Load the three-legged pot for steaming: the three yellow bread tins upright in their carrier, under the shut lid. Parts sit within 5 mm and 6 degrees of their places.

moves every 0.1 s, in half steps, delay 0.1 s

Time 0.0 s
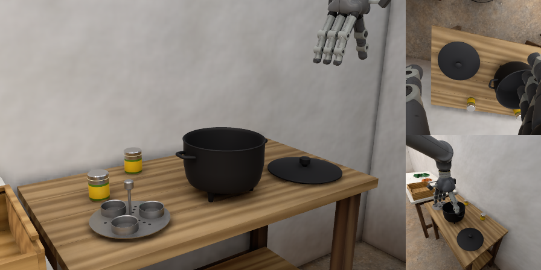C516 R600528551500600500425500434152t500408676i530590678m500590678r470590678e653424475

hold
B503500503
B512500511
B523500521
B534501531
R496502501 B543502541
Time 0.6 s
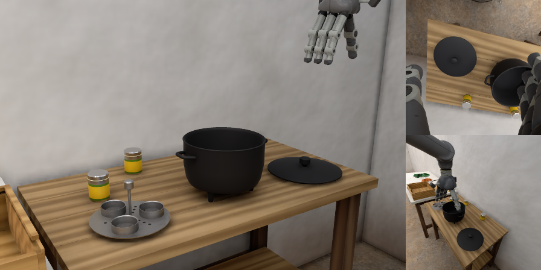C516 R590527552500600500428500431152t500408676i530590678m500590678r470590678e649424478

B552502547
B558503551
R497502501 B562503557
B563503558
B564503558
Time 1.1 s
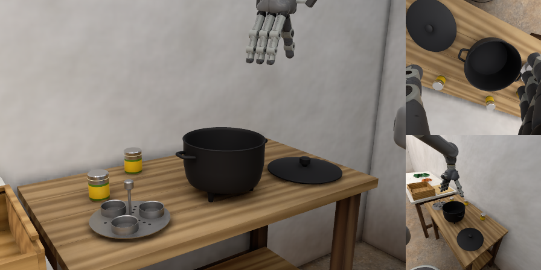C516 R547528554500600500443500418152t500408676i530590678m500590678r470590678e621424492

B562503557
B558503553
B551503547
B544502539
B535502530
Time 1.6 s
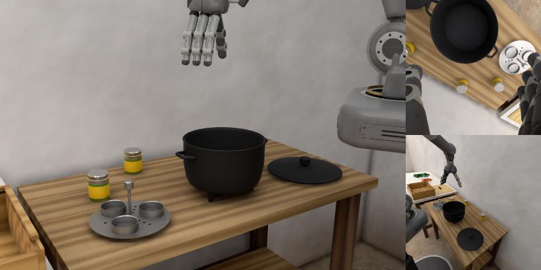C516 R503528547500600500461500408152t500408676i530590678m500590678r470590678e587424502

B524501521
R504498501 B512501510
hold
hold
hold
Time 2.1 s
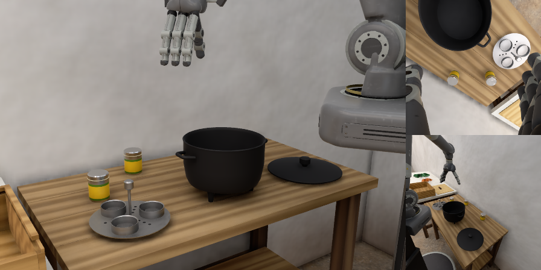C516 R492527545500600500466500406152t500408676i530590678m500590678r470590678e575424504

hold
hold
hold
hold
Ri500506497r500506497
Ri500517492r500517492
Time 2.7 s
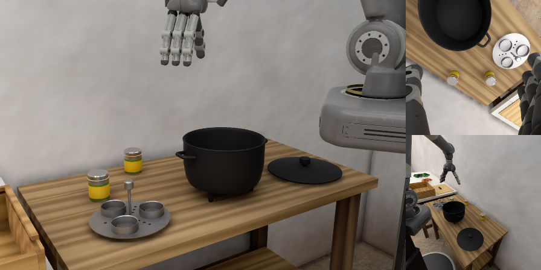C516 R492528545500600500466500406152t500408676i530590678m500590678r470590678e575424504

Ri500522488r500522488
Ri500522487r500522487
Ri500517488r500517488
Ri500513489r500513489
Ri500508493r500508493
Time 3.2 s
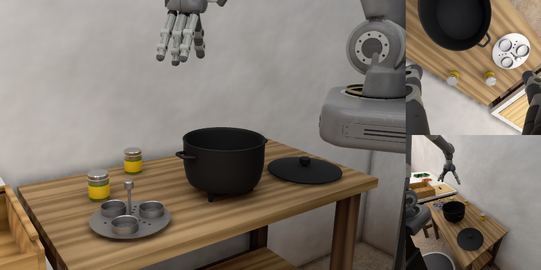C516 R492528545500600500466500406152t500407676i530617664m500590678r470617664e575424504

hold
R501502503t500504500m500496500
R503508510t500512500m500488500
R507516522
R514530543t500510499m500490499
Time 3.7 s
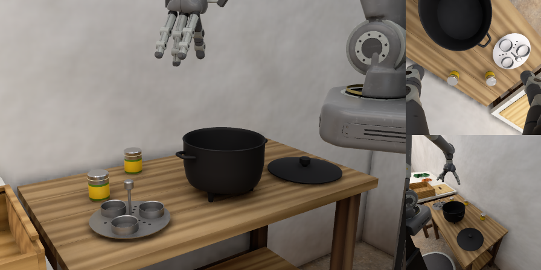C516 R492528545500600500466500406149t500412677i530625657m500585679r470625657e575424504

R520544562500502500500t500508499m500490499
R524554575499504502500t500507500m500489500
R527558580499504502500t500507500m500488500
R530558583497504501500t500507500m500487500
R527558584499504502500t500507500m500488500
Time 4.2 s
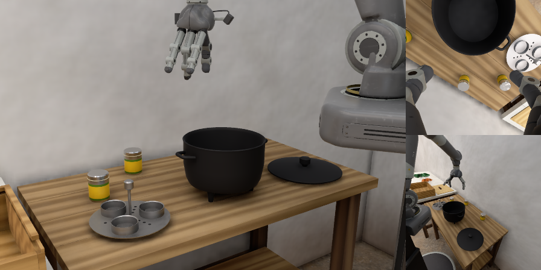C516 R498541562500600499464499407118t500425676i530625657m500567678r470625657e571427513

R527560584500506500500t500508500m500488500
R528560582t500508499m500489500
R526560582499504502500t500509500m500495500
R528560582499504502500t500509500m500496500
R530560583501504503500t500510500
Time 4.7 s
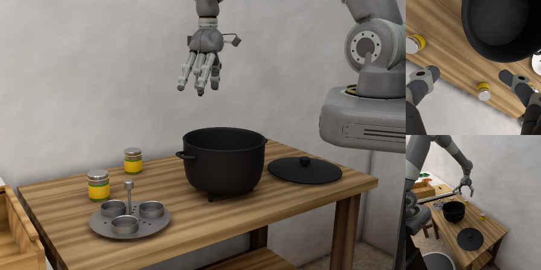C516 R506558585500600497460497408091t500436676i530625657m500550678r470625657e565435528

R528560582501504503500t500510500
R528560582499506502500t500499500m500496500
R528560582t500507500i500495504m500484498r500495504
R528562582500504500500t500504500i500500501m500499500r500500501
R526562582500504500500
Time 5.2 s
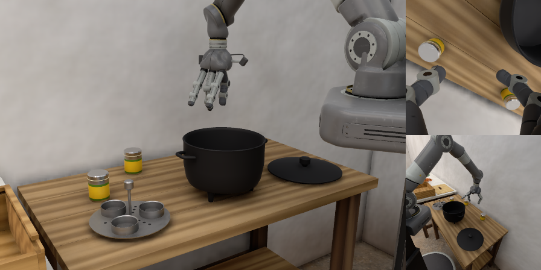C516 R514574608498600496456495410077t500444676i530624657m500544678r470624657e562447546

R527564580501504503500t500503500m500508501
R526564577501504503500
R523564568502504501500t500501500
R518560557
R511546536
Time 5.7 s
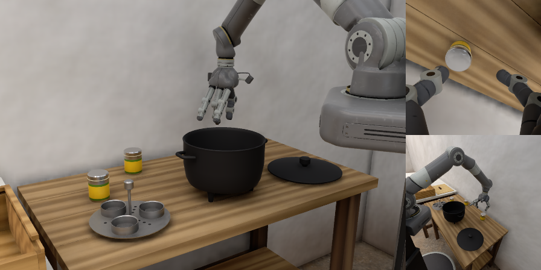C516 R521592629498600495453494412075t500449676i530624657m500547678r470624657e562465563

R505530517
R501514504
hold
hold
hold
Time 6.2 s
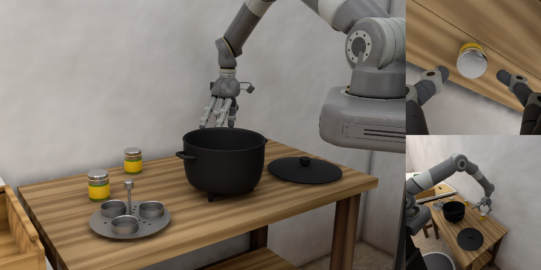C516 R523600635498600496453495412075t500449676i530624657m500548678r470624657e562472567

R501512498
R501528498
R501548498
R500560500t500504500m500496500
R500552500t500512500m500488500
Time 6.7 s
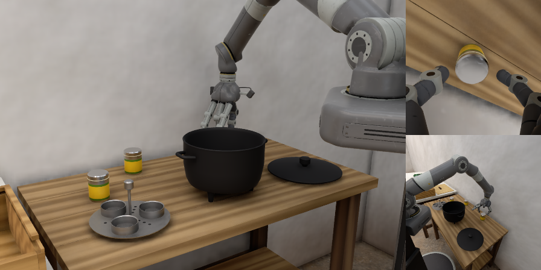C516 R523606634498600496453495412075t500449676i530624657m500548678r470624657e561475569

R500534500m500488500
R500514500t500512500m500489500
R500504500t500503499m500496499
Rt500507498i500495504m500489497r500495504
Rt500512497i500493506m500481495r500493506
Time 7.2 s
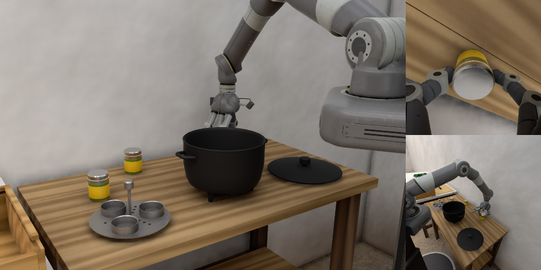C516 R523614634498600496453495412053t500460676i530624657m500537678r470624657e560481571

R500498500t500515497i500492506m500478494r500492506
R500486500t500515497i500492506m500477494r500492506
R500470500i500492506r500492506
R499442497i500492505r500492505
R498418495i500492505r500492505
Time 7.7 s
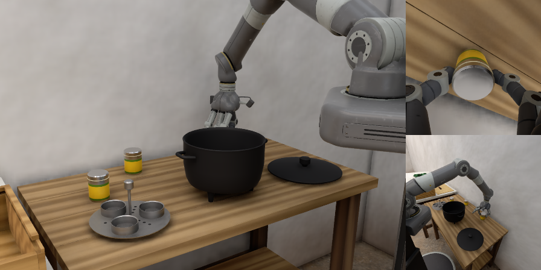C516 R523611634498600496453495412051t500461676i530614665m500535678r470614665e560479570

R496404488498498499500i500492505r500492505
R493398483498496499500i500492505r500492505e505438463
R489398473498494499500i500492505r500492505e505436457
R483402460498492499500i500491504r500491504e506436453
R475414444498492499500e504438446
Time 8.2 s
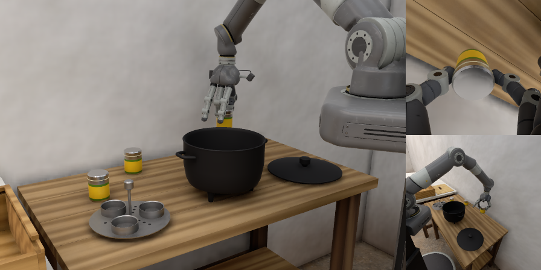C516 R522586630498600496455495411051t500461676i530602673m500535678r470601673e563462561

R471426432500494500500
R466444418498494499500
R462460410498494499500
R460478405498494499500
R458490402498494499500
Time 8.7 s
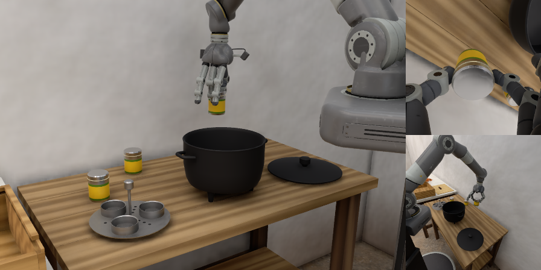C516 R513568611498600496461495408051t500461676i530595676m500535678r470595676e563446546

R458498402500494500500
R460500403500492500500
R459502400498492499500
R459502400498494499500
R458500402498494499500
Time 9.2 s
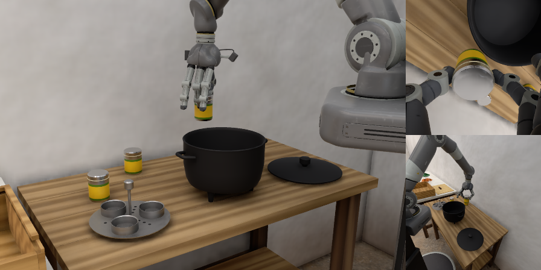C516 R501567584498600495467495406051t500461676i530595676m500535678r470595676e561439533

R460500403498494499500
R460500403500494500500
R460502403500492500500
R459502400497492501500
R458500402497494501500
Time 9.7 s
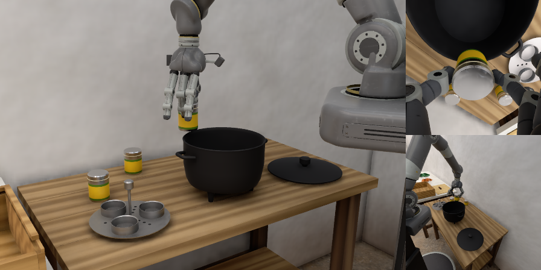C516 R490568557499600495473495404051t500461676i530595676m500535678r470595676e557436523

R460500405500494500500
R460504403500494500500
R460514403500494500500
R461524407499492502500
R463540413499492502500
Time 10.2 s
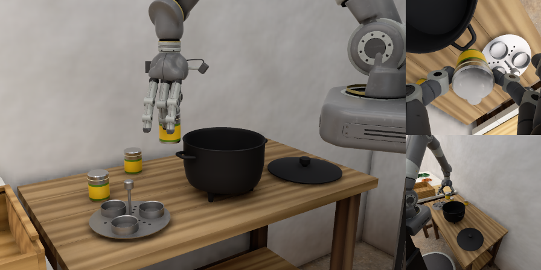C516 R478570530499600495478495402051t500461676i530595676m500535678r470595676e551436515

R467554420498494499500e447528475
R472572435498494499500e441536481
R480584450499496502500e441544492
R487586470499496502500e447546500
R495580485e453544502
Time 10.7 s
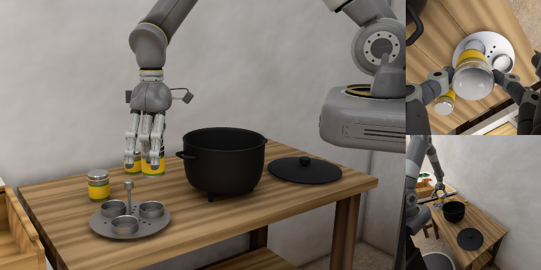C516 R470587510500600495484495401051t500461676i530595676m500535678r470595676e536445510

R498560495e466534505
R501536498e482520504
R502514501e495508502
Re499502502
hold
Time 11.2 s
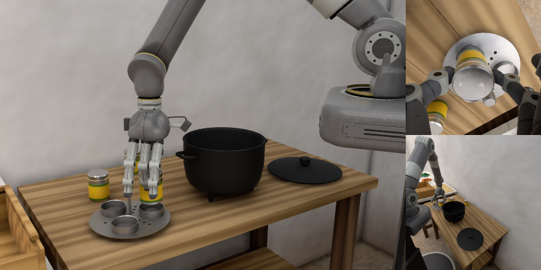C516 R469602507499600494485494401051t500461676i530595676m500535678r470595676e528453510

hold
hold
R500498500502500501500
R500504500
R500514500
R501526503502500501500
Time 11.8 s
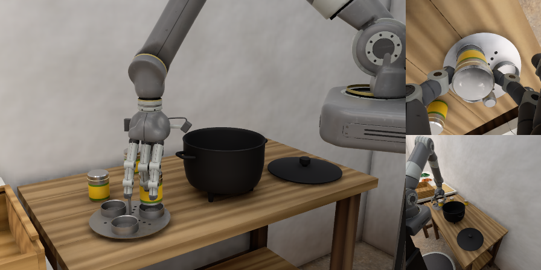C516 R469602507499600495485495401051t500461676i530595676m500535678r470595676e528453510

R499530502
R500530500
R500524500
R502516501t500508499m500488498
R500508500t500501500m500499500
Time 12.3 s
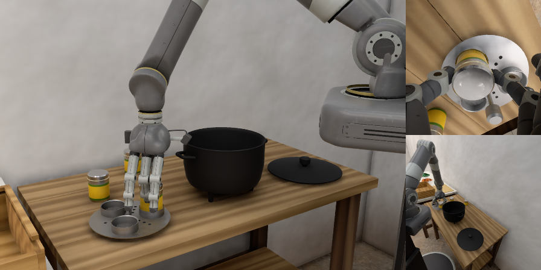C516 R469610508499600496485496401051t500461676i530595676m500535678r470595676e523458510

R500502500t500498500m500501500
Rt500497500m500503500
Rt500496500m500503500
Rt500492500i500508496m500508500r500508496
Ri500516492m500508500r500516492
Rt500495500i500522487r500522487
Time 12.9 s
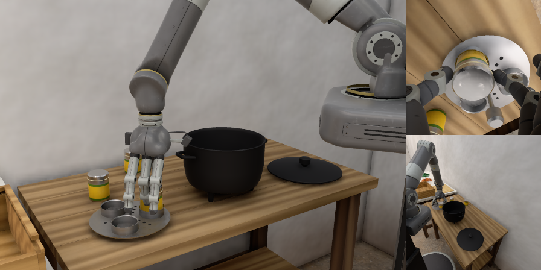C516 R469611508499600496485496401064t500455676i530599674m500542678r470599674e523458510

Ri500519488r500519488
R500494500t500497500i500514490m500503500r500514490
R500482500t500498500i500508494r500508494
R499462502
R499438502i500502498r500502498
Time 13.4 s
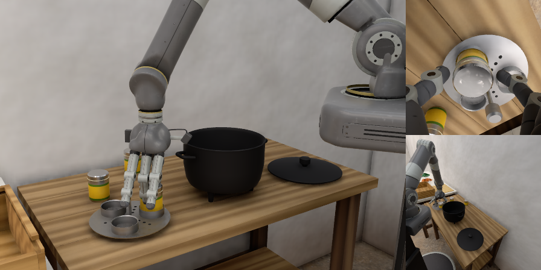C516 R469608508499600496485496401074t500451676i530623659m500547678r470623659e524457510

R496426518500504500500
R489428543500510500500
R480444569500514500500
R473464586500514500500
R471482594499514502500
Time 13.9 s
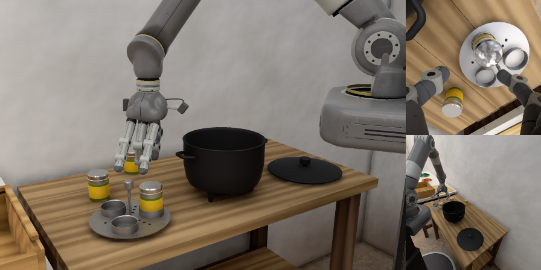C516 R465591519498600496478496403074t500450676i530624657m500548678r470624657e533448512

R469494597501516503500
R471500600501516503500
R471506598501514503500
R471508598501514503500
R471506598501516503500
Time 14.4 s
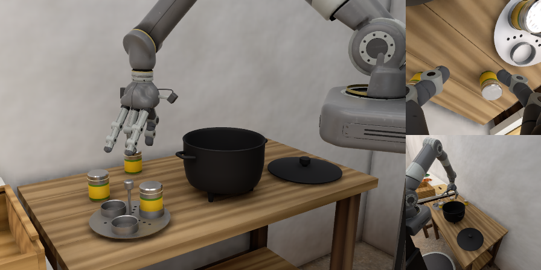C516 R458590546495600497464496407074t500450676i530624657m500548678r470624657e532455524

R469506597501516504500
R470510596502514505500
R472512596503514503500
R470514596501516503500
R471518592501514503500
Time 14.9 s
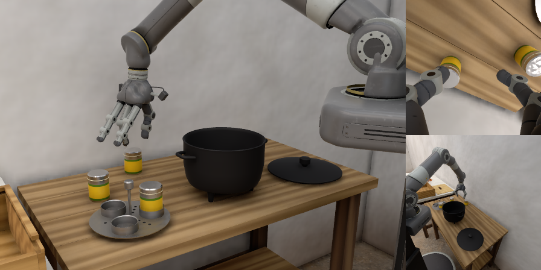C516 R450592573493600499451495413074t500450676i530624657m500548678r470624657e528467535

R475524580503510503500
R483526560503506503500
R490524533501502503500
R495518515
hold
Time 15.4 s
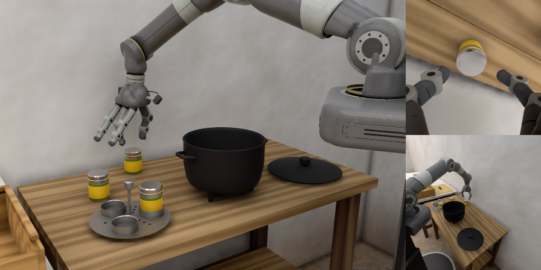C516 R445599590492600500445495416074t500450676i530624657m500548678r470624657e525482543

hold
hold
R501514498
R501530498
R500550500
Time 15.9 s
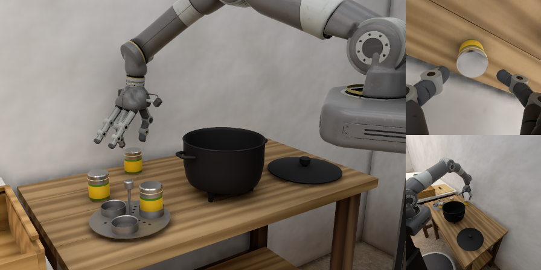C516 R445601590491600500445495416074t500450676i530624657m500548678r470624657e524484544

R498560499t500504500m500496500
R500554500t500512500m500488500
R500536500t500512500m500488500
R500516500t500512500m500489500
Rt500504499i500499501m500494499r500499501
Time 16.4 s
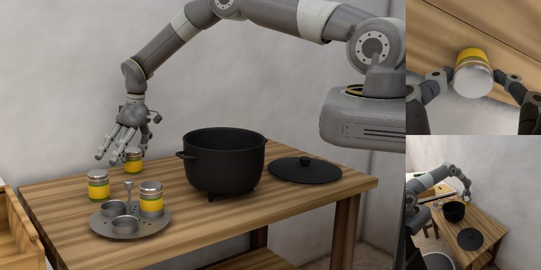C516 R445614590491600500445495416055t500459676i530624657m500538678r470624657e522493545

Rt500508498i500494505m500487497r500494505
Rt500513496i500493506m500478494r500493506
R500498500t500514496i500492506m500478494r500492506
R500486500t500515497i500492506m500477494r500492506
R500472494500502500500i500492506r500492506
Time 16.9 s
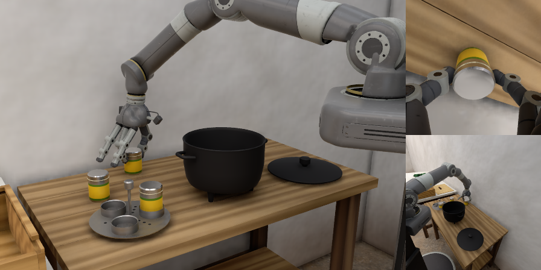C516 R445614590491600500445495416051t500461675i530617664m500536678r470617664e522493545

R501456468500504500500i500492505r500492505
R500448441500506500500i500492505r500492505
R500448417500508500500i500492505r500492505
R500454404500510500500i500492505r500492505
R500460398501512498500i500492505r500492505e496436433
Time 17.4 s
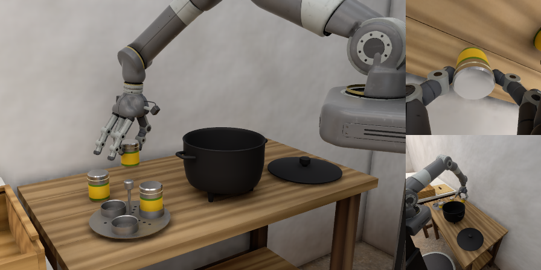C516 R444602576490600501441495420051t500461676i530605671m500536678r470605671e523479539

R501462396501514498500e495444430
R500464398500514500500e500448434
R500464400498512499500
R500464398498512499500i500500499r500500499
R500468394500512500500
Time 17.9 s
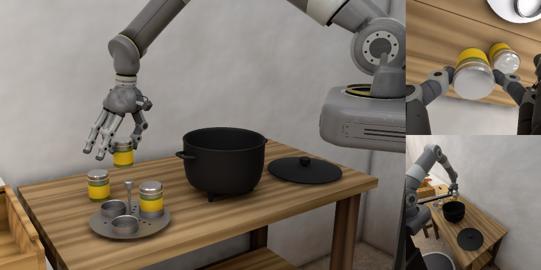C516 R444592547491600502431495428051t500461676i530598676m500536678r470598676e523463521

R500474392501512498500i500500499
R500482394499512497500i500497501r500497501
R499500396498512499500
R500522404500512500500
R501548426500510500500
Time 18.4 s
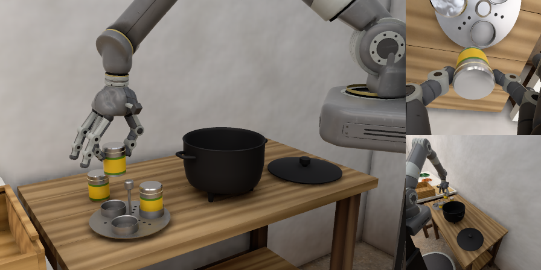C516 R444589518491600503423495437051t500461676i530595676m500536678r470595676e524455503

R500566453500506500500
R500556481500504500500
R499536496
R500514500
R502504501
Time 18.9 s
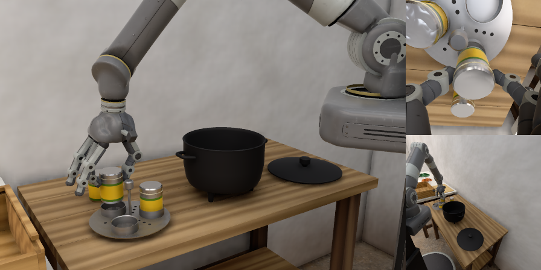C516 R443602509492600504420496441051t500461676i530595676m500536678r470595676e518462496

hold
hold
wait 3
R499498502
hold
hold
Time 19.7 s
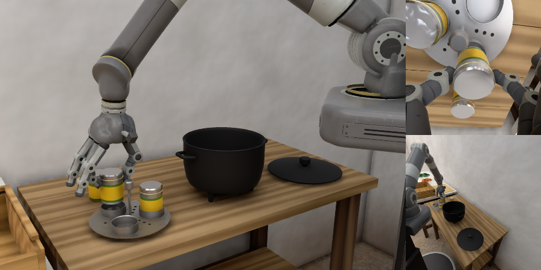C516 R443602509491600504420495440051t500461676i530595676m500536678r470595676e518462497

hold
R503508499
R504518499
R502526501498500499500
R500528500
R500524500
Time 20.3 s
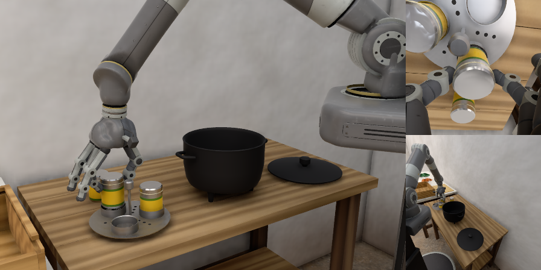C516 R444606509492600503420495440051t500461676i530595676m500536678r470595676e516464497

R500520500500500500500t500511498m500483496
R500512500t500504499m500494499
Rt500499500m500501500
Rt500498500m500502500
Rt500497500m500503500
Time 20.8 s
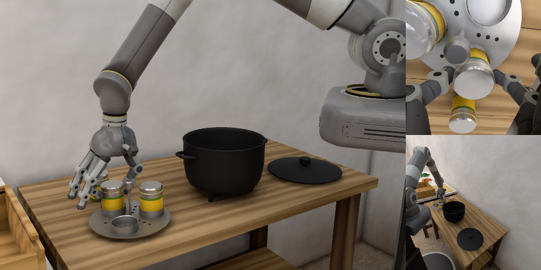C516 R444611510492600503420495440054t500460676i530595676m500538678r470595676e514468498

Rt500496500m500504500
Rt500491500i500514493m500508500r500514493
Rt500493500i500520489r500520489
Ri500522486r500522486
Rt500497500i500515489m500503500r500515489
R500488500i500511491r500511491
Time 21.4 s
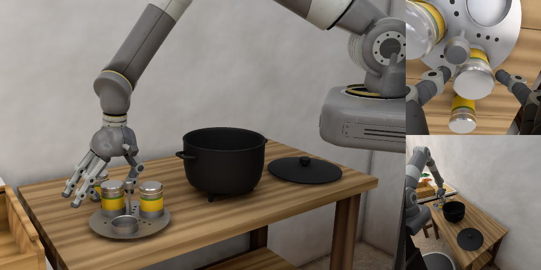C516 R444611509492600503420495440070t500452676i530613666m500546678r470613666e514468498

R500472500t500498500
R499452504500502500500i500504497r500504497
R494438511498506499500i500502498r500502498
R478446537497516497500r500501499
R462462565497524497500
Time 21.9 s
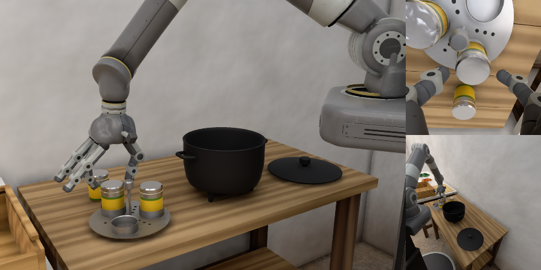C516 R443601510492600503419495442074t500450676i530624657m500547678r470624657e518462498

R453480583495528496500e485532531
R451488591494530498500
R453502585494528500500
R457514572496524501500
R473522546498514499500
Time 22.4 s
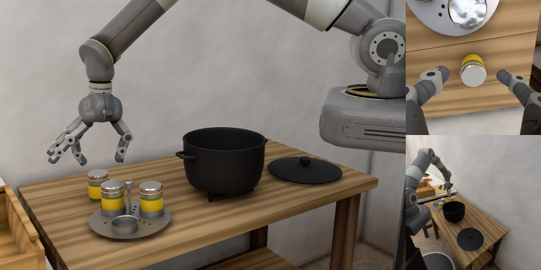C516 R431595532495600500406495465074t500450676i530624657m500547678r470624657e514471507

R489522519500506500500
R498514506
hold
R500500500
hold
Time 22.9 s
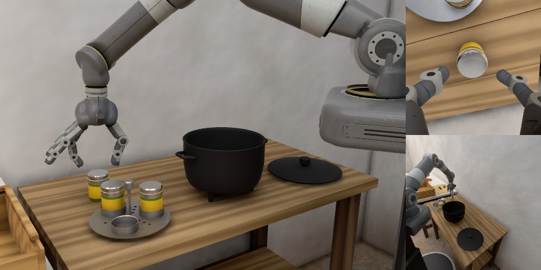C516 R428600538495600499404495472074t500450676i530624657m500547678r470624657e511479511

hold
hold
R500514500
R500530500
R497550501
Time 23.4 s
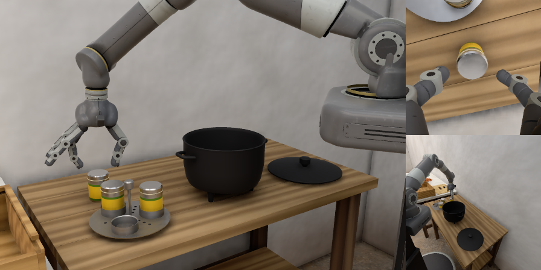C516 R428602538495600499404495472074t500450676i530624657m500547678r470624657e510479511

R497560501t500504500m500496500
R500552500t500512500m500488500
R502534501t500512500
R502516501t500512500m500489500
Rt500503499i500499501m500495499r500499501
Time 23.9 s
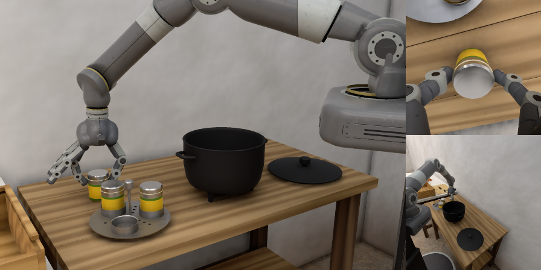C516 R428614538495600499404495472055t500459676i530624657m500538678r470624657e508488512

Rt500507498i500497503m500488497r500495504
Rt500512497i500494505m500479494r500493506
R500498500t500513497i500492506m500479494r500492506
R500486500t500515497i500492506m500477494r500492506
R500470500i500492506m500478495r500492506
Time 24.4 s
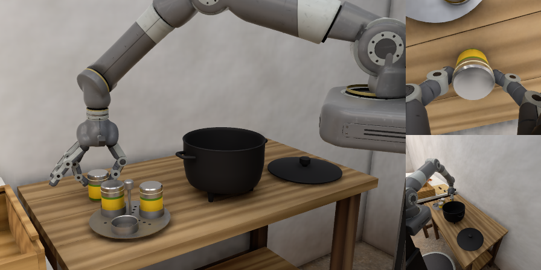C516 R428614538495600499404495472052t500460675i530617662m500536677r470617663e507488512

R501444498i500492505r500492505
R504422495i500492505r500492505
R506406489500502500500i500492505r500492505
R512408479500504500500i500493504r500492505
R522428457500510500500i500493504r500492504
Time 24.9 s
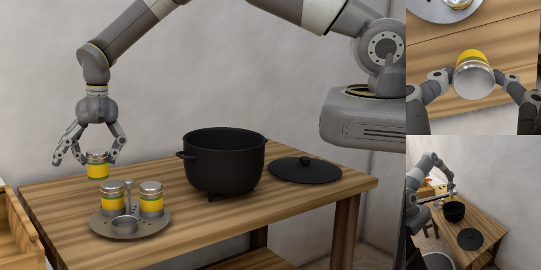C516 R429595536494600500404494473052t500461675i530606670m500536678r470605671e512477510

R534452436501518498500i500493504r500491504
R543462422501520498500
R546462414499522497500i500494503r500496502
R547462415501522498500
R547462415501522498500
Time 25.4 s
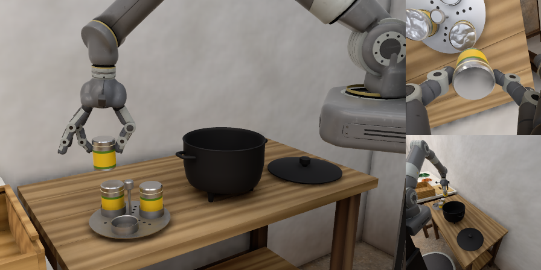C516 R439582517494600501401495490052t500461675i530597675m500536678r470595676e520459498

R546462412500522500500e541452438
R546464414500522500500
R543466420499520497500
R538476431499516497500
R526508452501510498500
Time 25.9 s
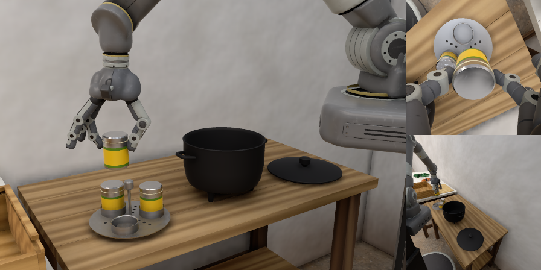C516 R451573494494600502401494511052t500461675i530595676m500536678r470595676e532445482

R516544467501506498500
R509576482
R505594491
R503594497
R503584499
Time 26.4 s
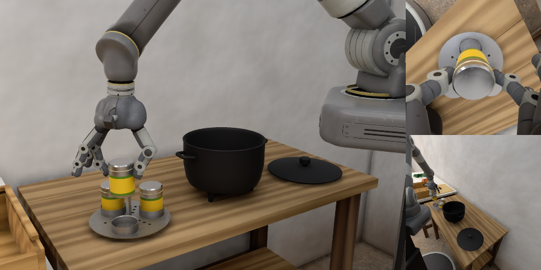C516 R454590487496600503401495515052t500461675i530595676m500536678r470595676e528450477

R500558500
R500534500
R499514502499500502500
hold
hold
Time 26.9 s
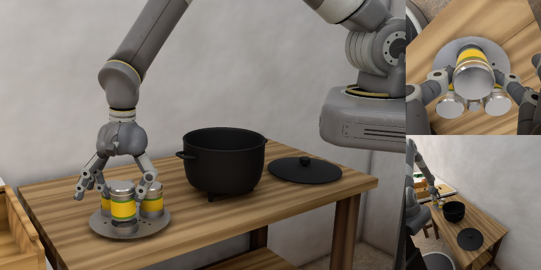C516 R454602487495600502401495515052t500461675i530595676m500536678r470595676e521458478

hold
R502508501
R502518501
R502526501498500499500
R500528500
R502526501
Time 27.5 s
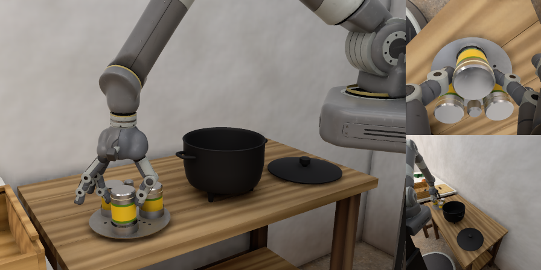C516 R455606487495600502401495515052t500461675i530595676m500536678r470595676e520460478

R500520500t500511498m500483496
R500512500t500504499m500494499
R502504501t500499500m500501500
Rt500498500m500502500
R500500500t500497500m500503500
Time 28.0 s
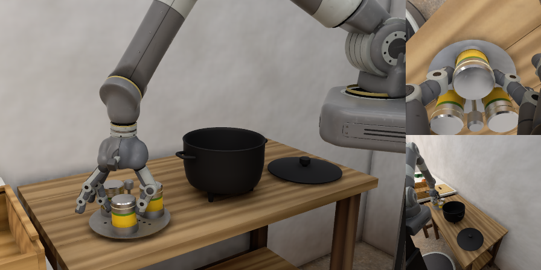C516 R455611487495600501401495515054t500460676i530595676m500537678r470595676e517463479

Rt500496500m500504500
Rt500491500i500514493m500508500r500514493
Rt500493500i500517491r500517491
Rt500496500i500520488r500517490
R500498500i500516489r500516489
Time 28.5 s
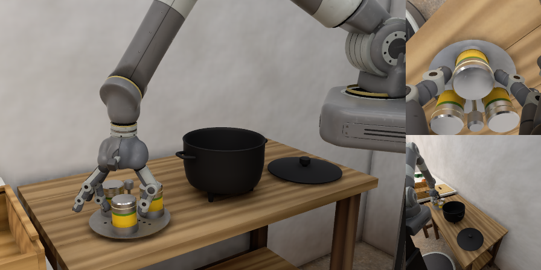C516 R455611487495600501401495515068t500453676i530606671m500544678r470605671e517463479

R502488501i500512490r500513490
R502474501499502502500i500508494r500510492
R502452501501504504500
R502436505502510507500t500504500i500503498m500496500r500503497
R503436520503518514500t500512500m500488500
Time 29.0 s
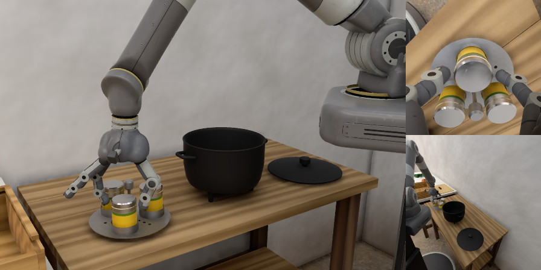C516 R455605487494600502402493516071t500452676i530624658m500546678r470623658e521459478

R504446537504524518500m500488500r500501499
R506456549506526519500t500512500m500488500
R506466555506524519500t500503500m500496500r500500501
R504486542504516512500t500507499i500498502m500489498r500496503
R503502529504508506500t500501500i500501499m500499500r500500501
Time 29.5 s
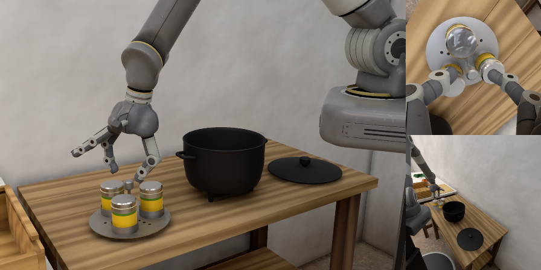C516 R456591497478597509410477536045t500464676i530624658m500532678r470625656e531447477

R500506513t500506499i500499501m500491498r500497502
Rt500501501i500502498m500502501r500503498
R500500500500500500500
R500500500
R500502500
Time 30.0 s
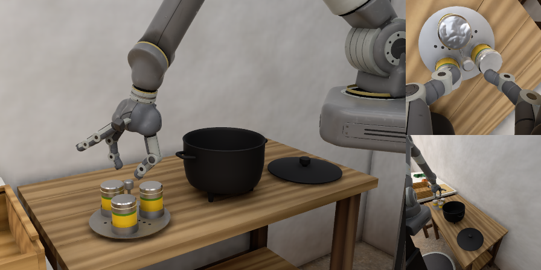C516 R456591501476596511412474539037t500467676i530623659m500528678r470625657e532447477

R500508500i500503497m500501500
R497518501t500505500i500502498m500496500
R497534501t500506500m500495500
R500542500t500506500
R500536500t500506500m500495500
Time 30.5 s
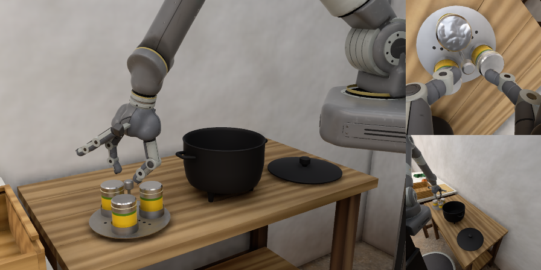C516 R456595501476597511411474538034t500470676i530622659m500527678r470625657e529449478

R502524501t500506500m500495500
R500512500t500503500m500495500
Rt500500499m500495500
Rm500495500
Rt500506498m500494498r500499501
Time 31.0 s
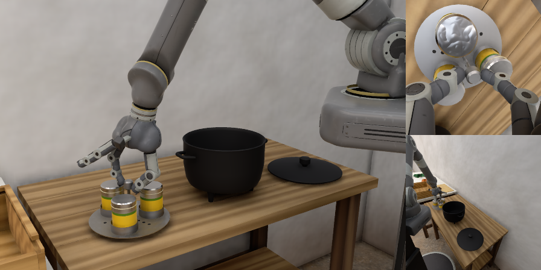C516 R456601501476596511412474539022t500474676i530622660m500520678r470625657e525453478

Rt500516495i500499500m500481492r500496504
Rt500524491i500496504m500470485r500492507
R500496500t500525490i500493506m500467483r500491507
R499488502i500493505m500466483r500492507
R499476502i500493505r500492506
R500452500t500524490i500493505r500492505
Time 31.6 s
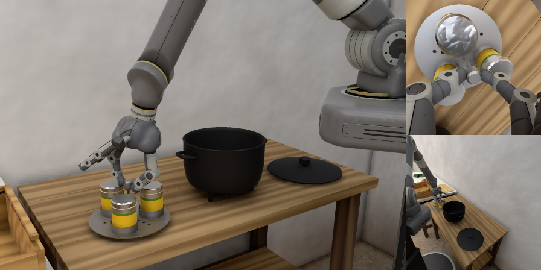C516 R456601501477597511411474539018t500478676i530615666m500519678r470616665e526453479

R503430499499502502500i500493505r500492505
R508404503500508500500r500493504
R514392509500510500500i500499501r500492505
R520388516500512500500
R528392523500514500500e570454489
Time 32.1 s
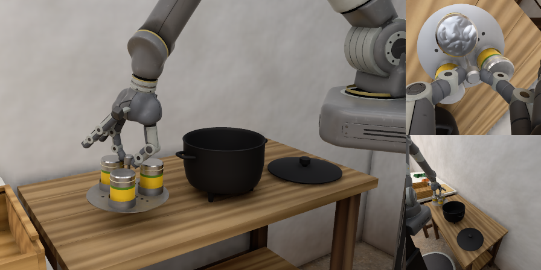C516 R457582502476596512413474542017t500477676i530606671m500518678r470604672e537442477

R538400531500512500500e571456498
R550408539501512498500e572458513
R561424554503514499500e572462524
R571442562502514501500e570468529
R579462564500514500500
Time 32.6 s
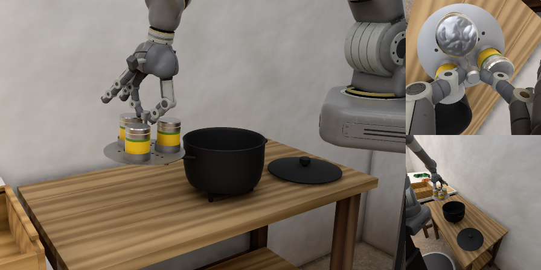C516 R469558512478596515419474553017t500477676i530606671m500518678r470600675e558429478

R582476568501514498500
R583488572501512498500
R583494572500512500500
R585494571500514500500
R583494570501514498500
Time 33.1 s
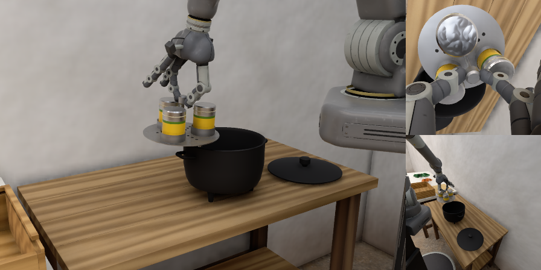C516 R491553530480596517426474562017t500477676i530606671m500518678r470600675e575423487

R580498567501512498500
R576500566503512499500
R567502556503508499500
R552504544500504500500
R530508528
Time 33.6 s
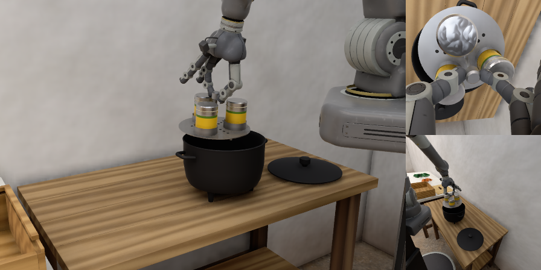C516 R513554548482596519434474570017t500477676i530606671m500518678r470600675e586421494

R516508514
R507502505503500499500
hold
hold
hold
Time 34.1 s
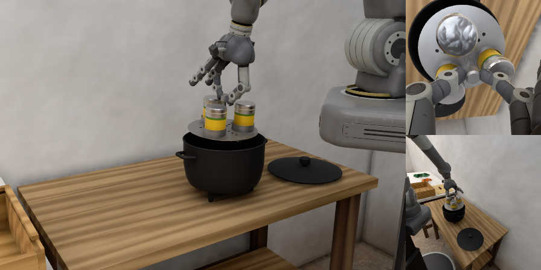C516 R518556552482596520434473570017t500477676i530606671m500518678r470600675e586421494

hold
hold
R500504500
R500518500
R500540500498500499500
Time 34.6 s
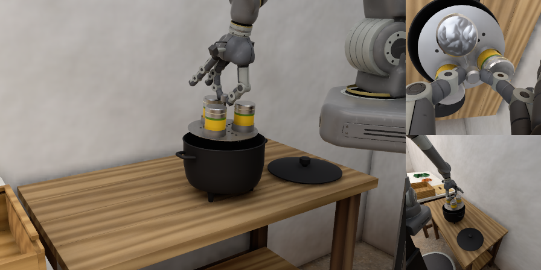C516 R518557552482596520434473570017t500477676i530606671m500518678r470600675e585421494

R500558500
R502570501
R504576501500500500500e418530522
R504572501e428532534
R502566501e450528546
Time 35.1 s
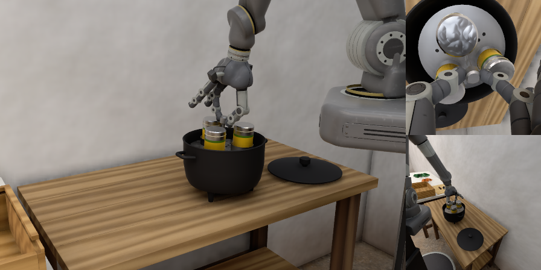C516 R517575552483597519434475571017t500477676i530606671m500518678r470600675e564426496

R504550499
R504534499
R503522499
R501520498t500522491m500470485
R501514498t500510497i500501500m500486495
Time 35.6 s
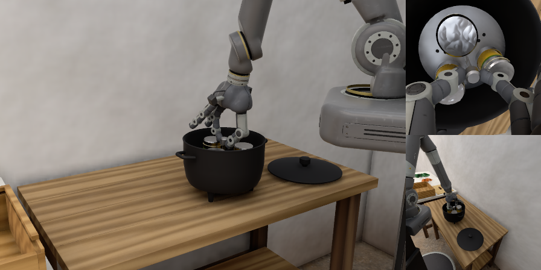C516 R518589553483597519434475570017t500477676i530606671m500518678r470600675e555432508

R501504498t500499500m500499500
Rt500497500m500500499
Rt500496500i500500501m500501499
Rt500495500i500498502m500502499
Rt500491500i500506496m500509499r500509494
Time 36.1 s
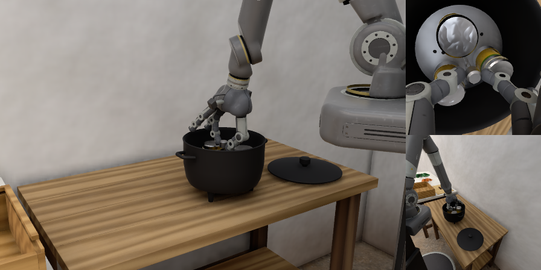C516 R517591553483597519434474570023t500475676i530607671m500521678r470600675e555433512

Rt500494500i500507495m500510500r500514491
Ri500514490m500507500r500515490
R502496501t500496500i500508494m500505500r500515489
R502486501t500494500i500509493m500506500r500512491
R500470500i500508493m500505500
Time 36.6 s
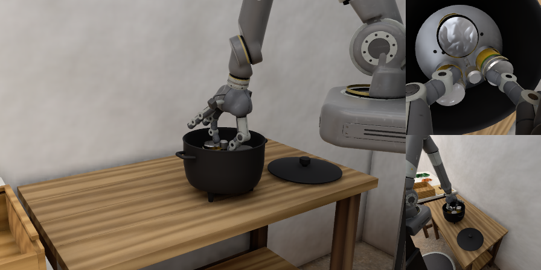C516 R518591553483597519434474570039t500468676i530617664m500531678r470616664e555433511

R500452500r500504496
R504440501498500499500r500502498e533476444
R523442513497500497500i500504497e549476469
R549452530498502495500
R569472544498502495500i500502498
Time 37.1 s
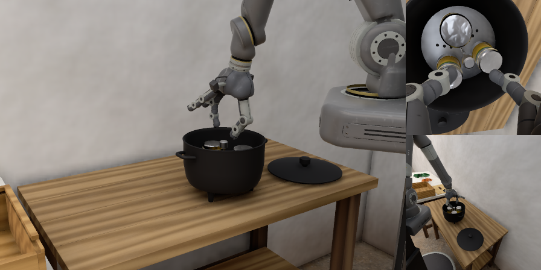C516 R520578553483597518434476571049t500463676i530623659m500536678r470624657e563427500

R582496550496500494500
R587514553494502494500
R587524554494502494500
R586530552496500494500
R584532549495502496500
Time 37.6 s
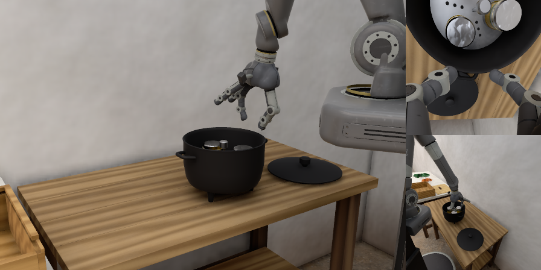C516 R542577567488598513433482572050t500463676i530625657m500536678r470625657e570426508

R586534550495502496500
R586534552496502494500
R584536551496502494500
R582540549496500494500
R581544548496500494500
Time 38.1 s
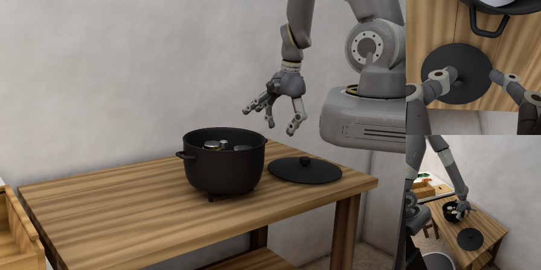C516 R566587580492599508434489574050t500463676i530625657m500536678r470625657e571431527

R579548547496502494500
R567554539495502496500
R554558532497502497500
R535550521
R516536508
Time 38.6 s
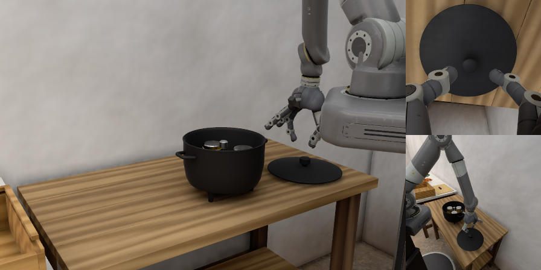C516 R586601591496600503434495575050t500463676i530625657m500536678r470625657e576443548

R504518501
R500506500
R500500500
hold
hold
hold
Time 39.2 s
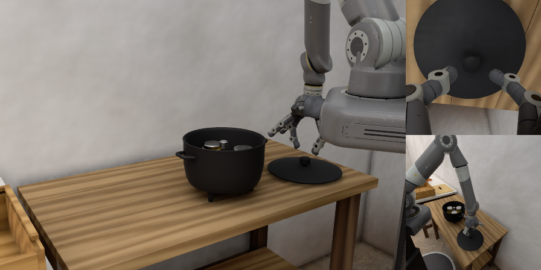C516 R588606593496600504434495575050t500463676i530625657m500536678r470625657e578446553

R500510500
R498522499t500504500m500496500
R498536499t500505500
R500546500t500505500m500496500
R500540500t500505500m500496500
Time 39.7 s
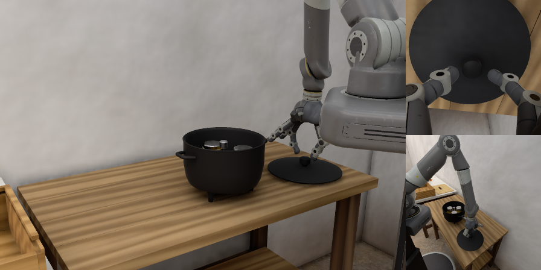C516 R588612592497600503434495575043t500466676i530625657m500532678r470625657e579450557

R500526500t500505500m500496500
R500512500t500505500m500496500
Rt500505500m500496500
Rt500499500m500496500
Rt500499500m500496501
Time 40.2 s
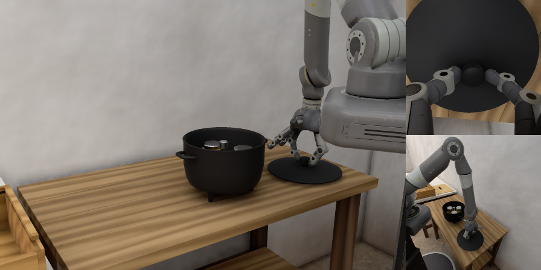C516 R588617593497600503434495575033t500470676i530625657m500527678r470625657e582454562

Rm500496500
Rt500511497i500497502m500489496r500497502
Rt500520493i500493506m500477490r500493506
Rt500527490i500493506m500467484r500493506
R500500500i500492506r500492506
R501500498i500492506m500467485r500492506
Ri500492506r500492506
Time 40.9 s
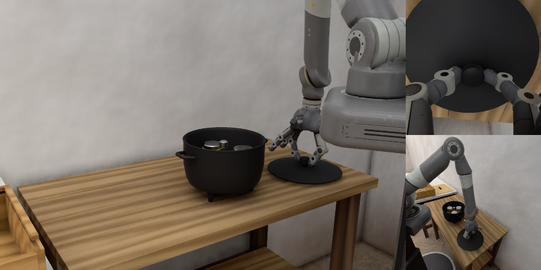C516 R588618593497600504434495575029t500472675i530617663m500524677r470617663e582454562

Ri500492505r500492505
Ri500492505r500492505
Ri500492505r500492505
R500494500i500492505r500492505
R500486500i500492504r500492504e483490488
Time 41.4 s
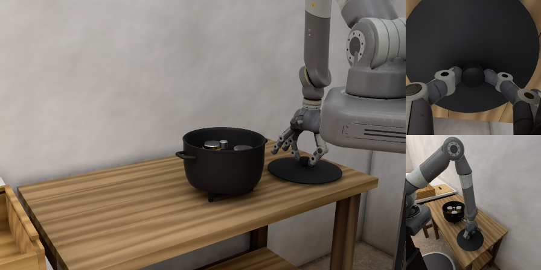C516 R588618592496600504434495575028t500472675i530605671m500524677r470605671e583454562

R500466500e475478474
R498440499e474460455
R498416499i500497501m500466484r500497501e470444436
R495388496e468440418
R489378494e472438407
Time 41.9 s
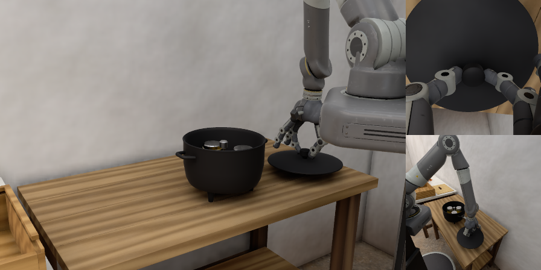C516 R587608592496600504434495575029t500473676i530597675m500525678r470597675e578447554

R484382490e481446404
R478390486e491454407
R470392483e501456407
R459398477e511462409
R448410468e518470413
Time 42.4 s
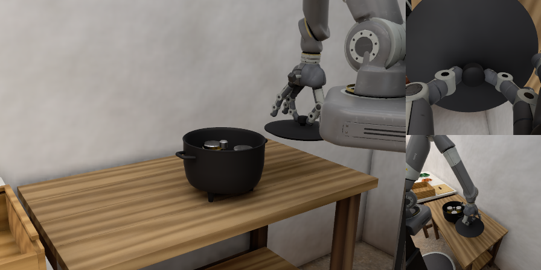C516 R582579590496600504434495575029t500473676i530595676m500525678r470595676e574431528

R433426461e523476423
R421444455e522484438
R415464453e515492457
R412484449e504498472
R410496449e492502480
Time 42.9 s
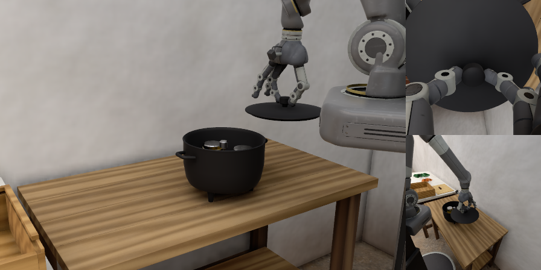C516 R563563579497600504434495575029t500473676i530595676m500525678r470595676e578424508

R411500447e486506485
R411502447e481506487
R411502447e476508489
R412504449e472510490
R416506451e468512489
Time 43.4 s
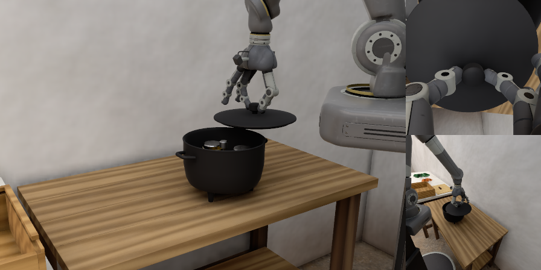C516 R538566565497600504434496575029t500473676i530595676m500525678r470595676e572424503

R423506453e467514490
R436506460e469514491
R457506472e476512496
R476504485e485510501
R491500495e492508504
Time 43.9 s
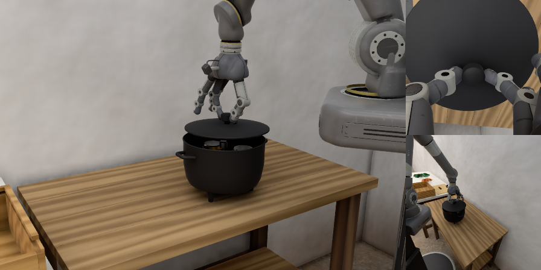C516 R518571554497600503434496575029t500473676i530595676m500525678r470595676e561428500

Re501502504
R503488499
hold
hold
hold
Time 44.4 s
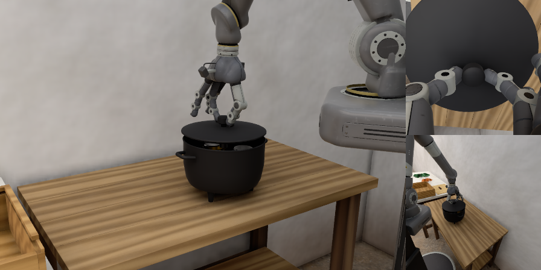C516 R517572553497600504434495575029t500473676i530595676m500525678r470595676e560428501

R502496501
R503502499
R503508499
R503508499
R503506499
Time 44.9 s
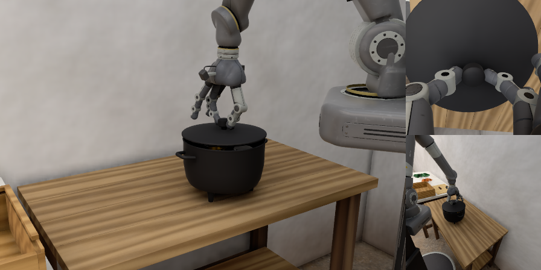C516 R517575553497600504434495575029t500473676i530595676m500525678r470595676e558429501

R502512501t500518494m500473489
R500508500t500506498m500491497
Rt500499500m500501500
Rt500498500m500502500
Rt500497500m500503500
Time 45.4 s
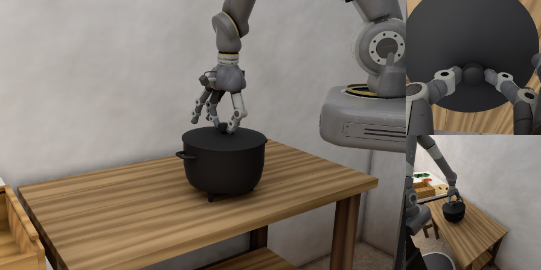C516 R517578553496600504434495575032t500471676i530595676m500526678r470595676e556430503

Rt500496500m500504500
Rt500492500i500514493m500508500r500514493
Rt500494500i500520489m500506500r500520489
Ri500520488r500520488
Rt500497500i500515489m500503500r500516489
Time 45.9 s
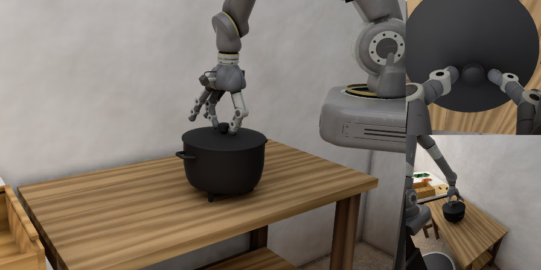C516 R517578553496600504434495575047t500464676i530610668m500534678r470610668e556430503

R502490501t500490500i500511491m500511500r500511491
R502476501t500482500m500518500r500507494
R503454499i500504496m500516500
R504434495i500502498r500502498
R515420488
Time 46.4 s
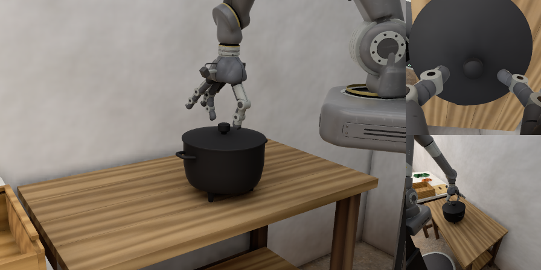C516 R518571553496600504434495575079t500448676i530623658m500551678r470623658e560428501

R526416482i500501499r500501499
R529424478
R529436478
R521456484
R512472491
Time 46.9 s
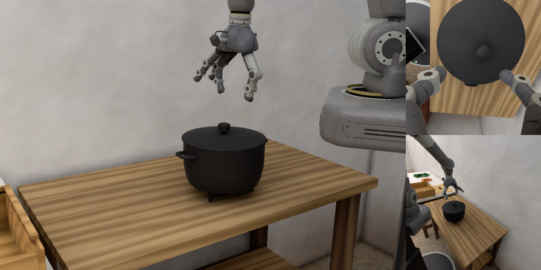C516 R524551548495600504434494575084t500445676i530624657m500553678r470624657e586421496

R506488496
R501498498499500497500
hold
hold
hold
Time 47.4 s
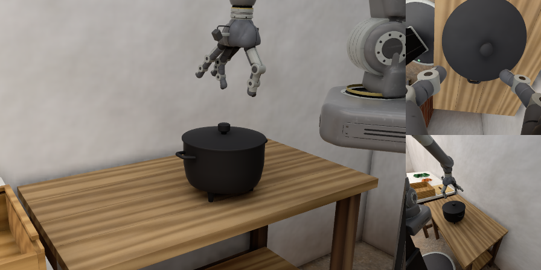C516 R525548547497600503434495575084t500445676i530624657m500553678r470624657e590420495

hold
hold
hold
hold
hold
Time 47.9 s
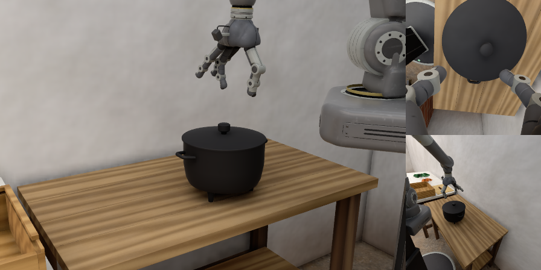C516 R525548547497600503434495575084t500445676i530624657m500553678r470624657e590420495

hold
hold
hold
hold
hold
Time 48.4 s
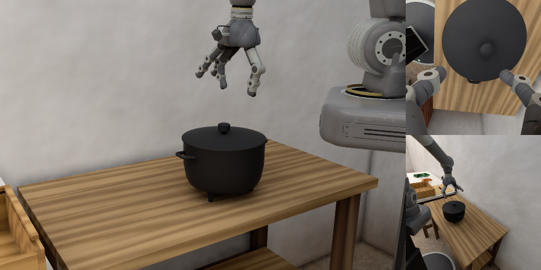C516 R525548547497600503434495575084t500445676i530624657m500553678r470624657e590420495

done
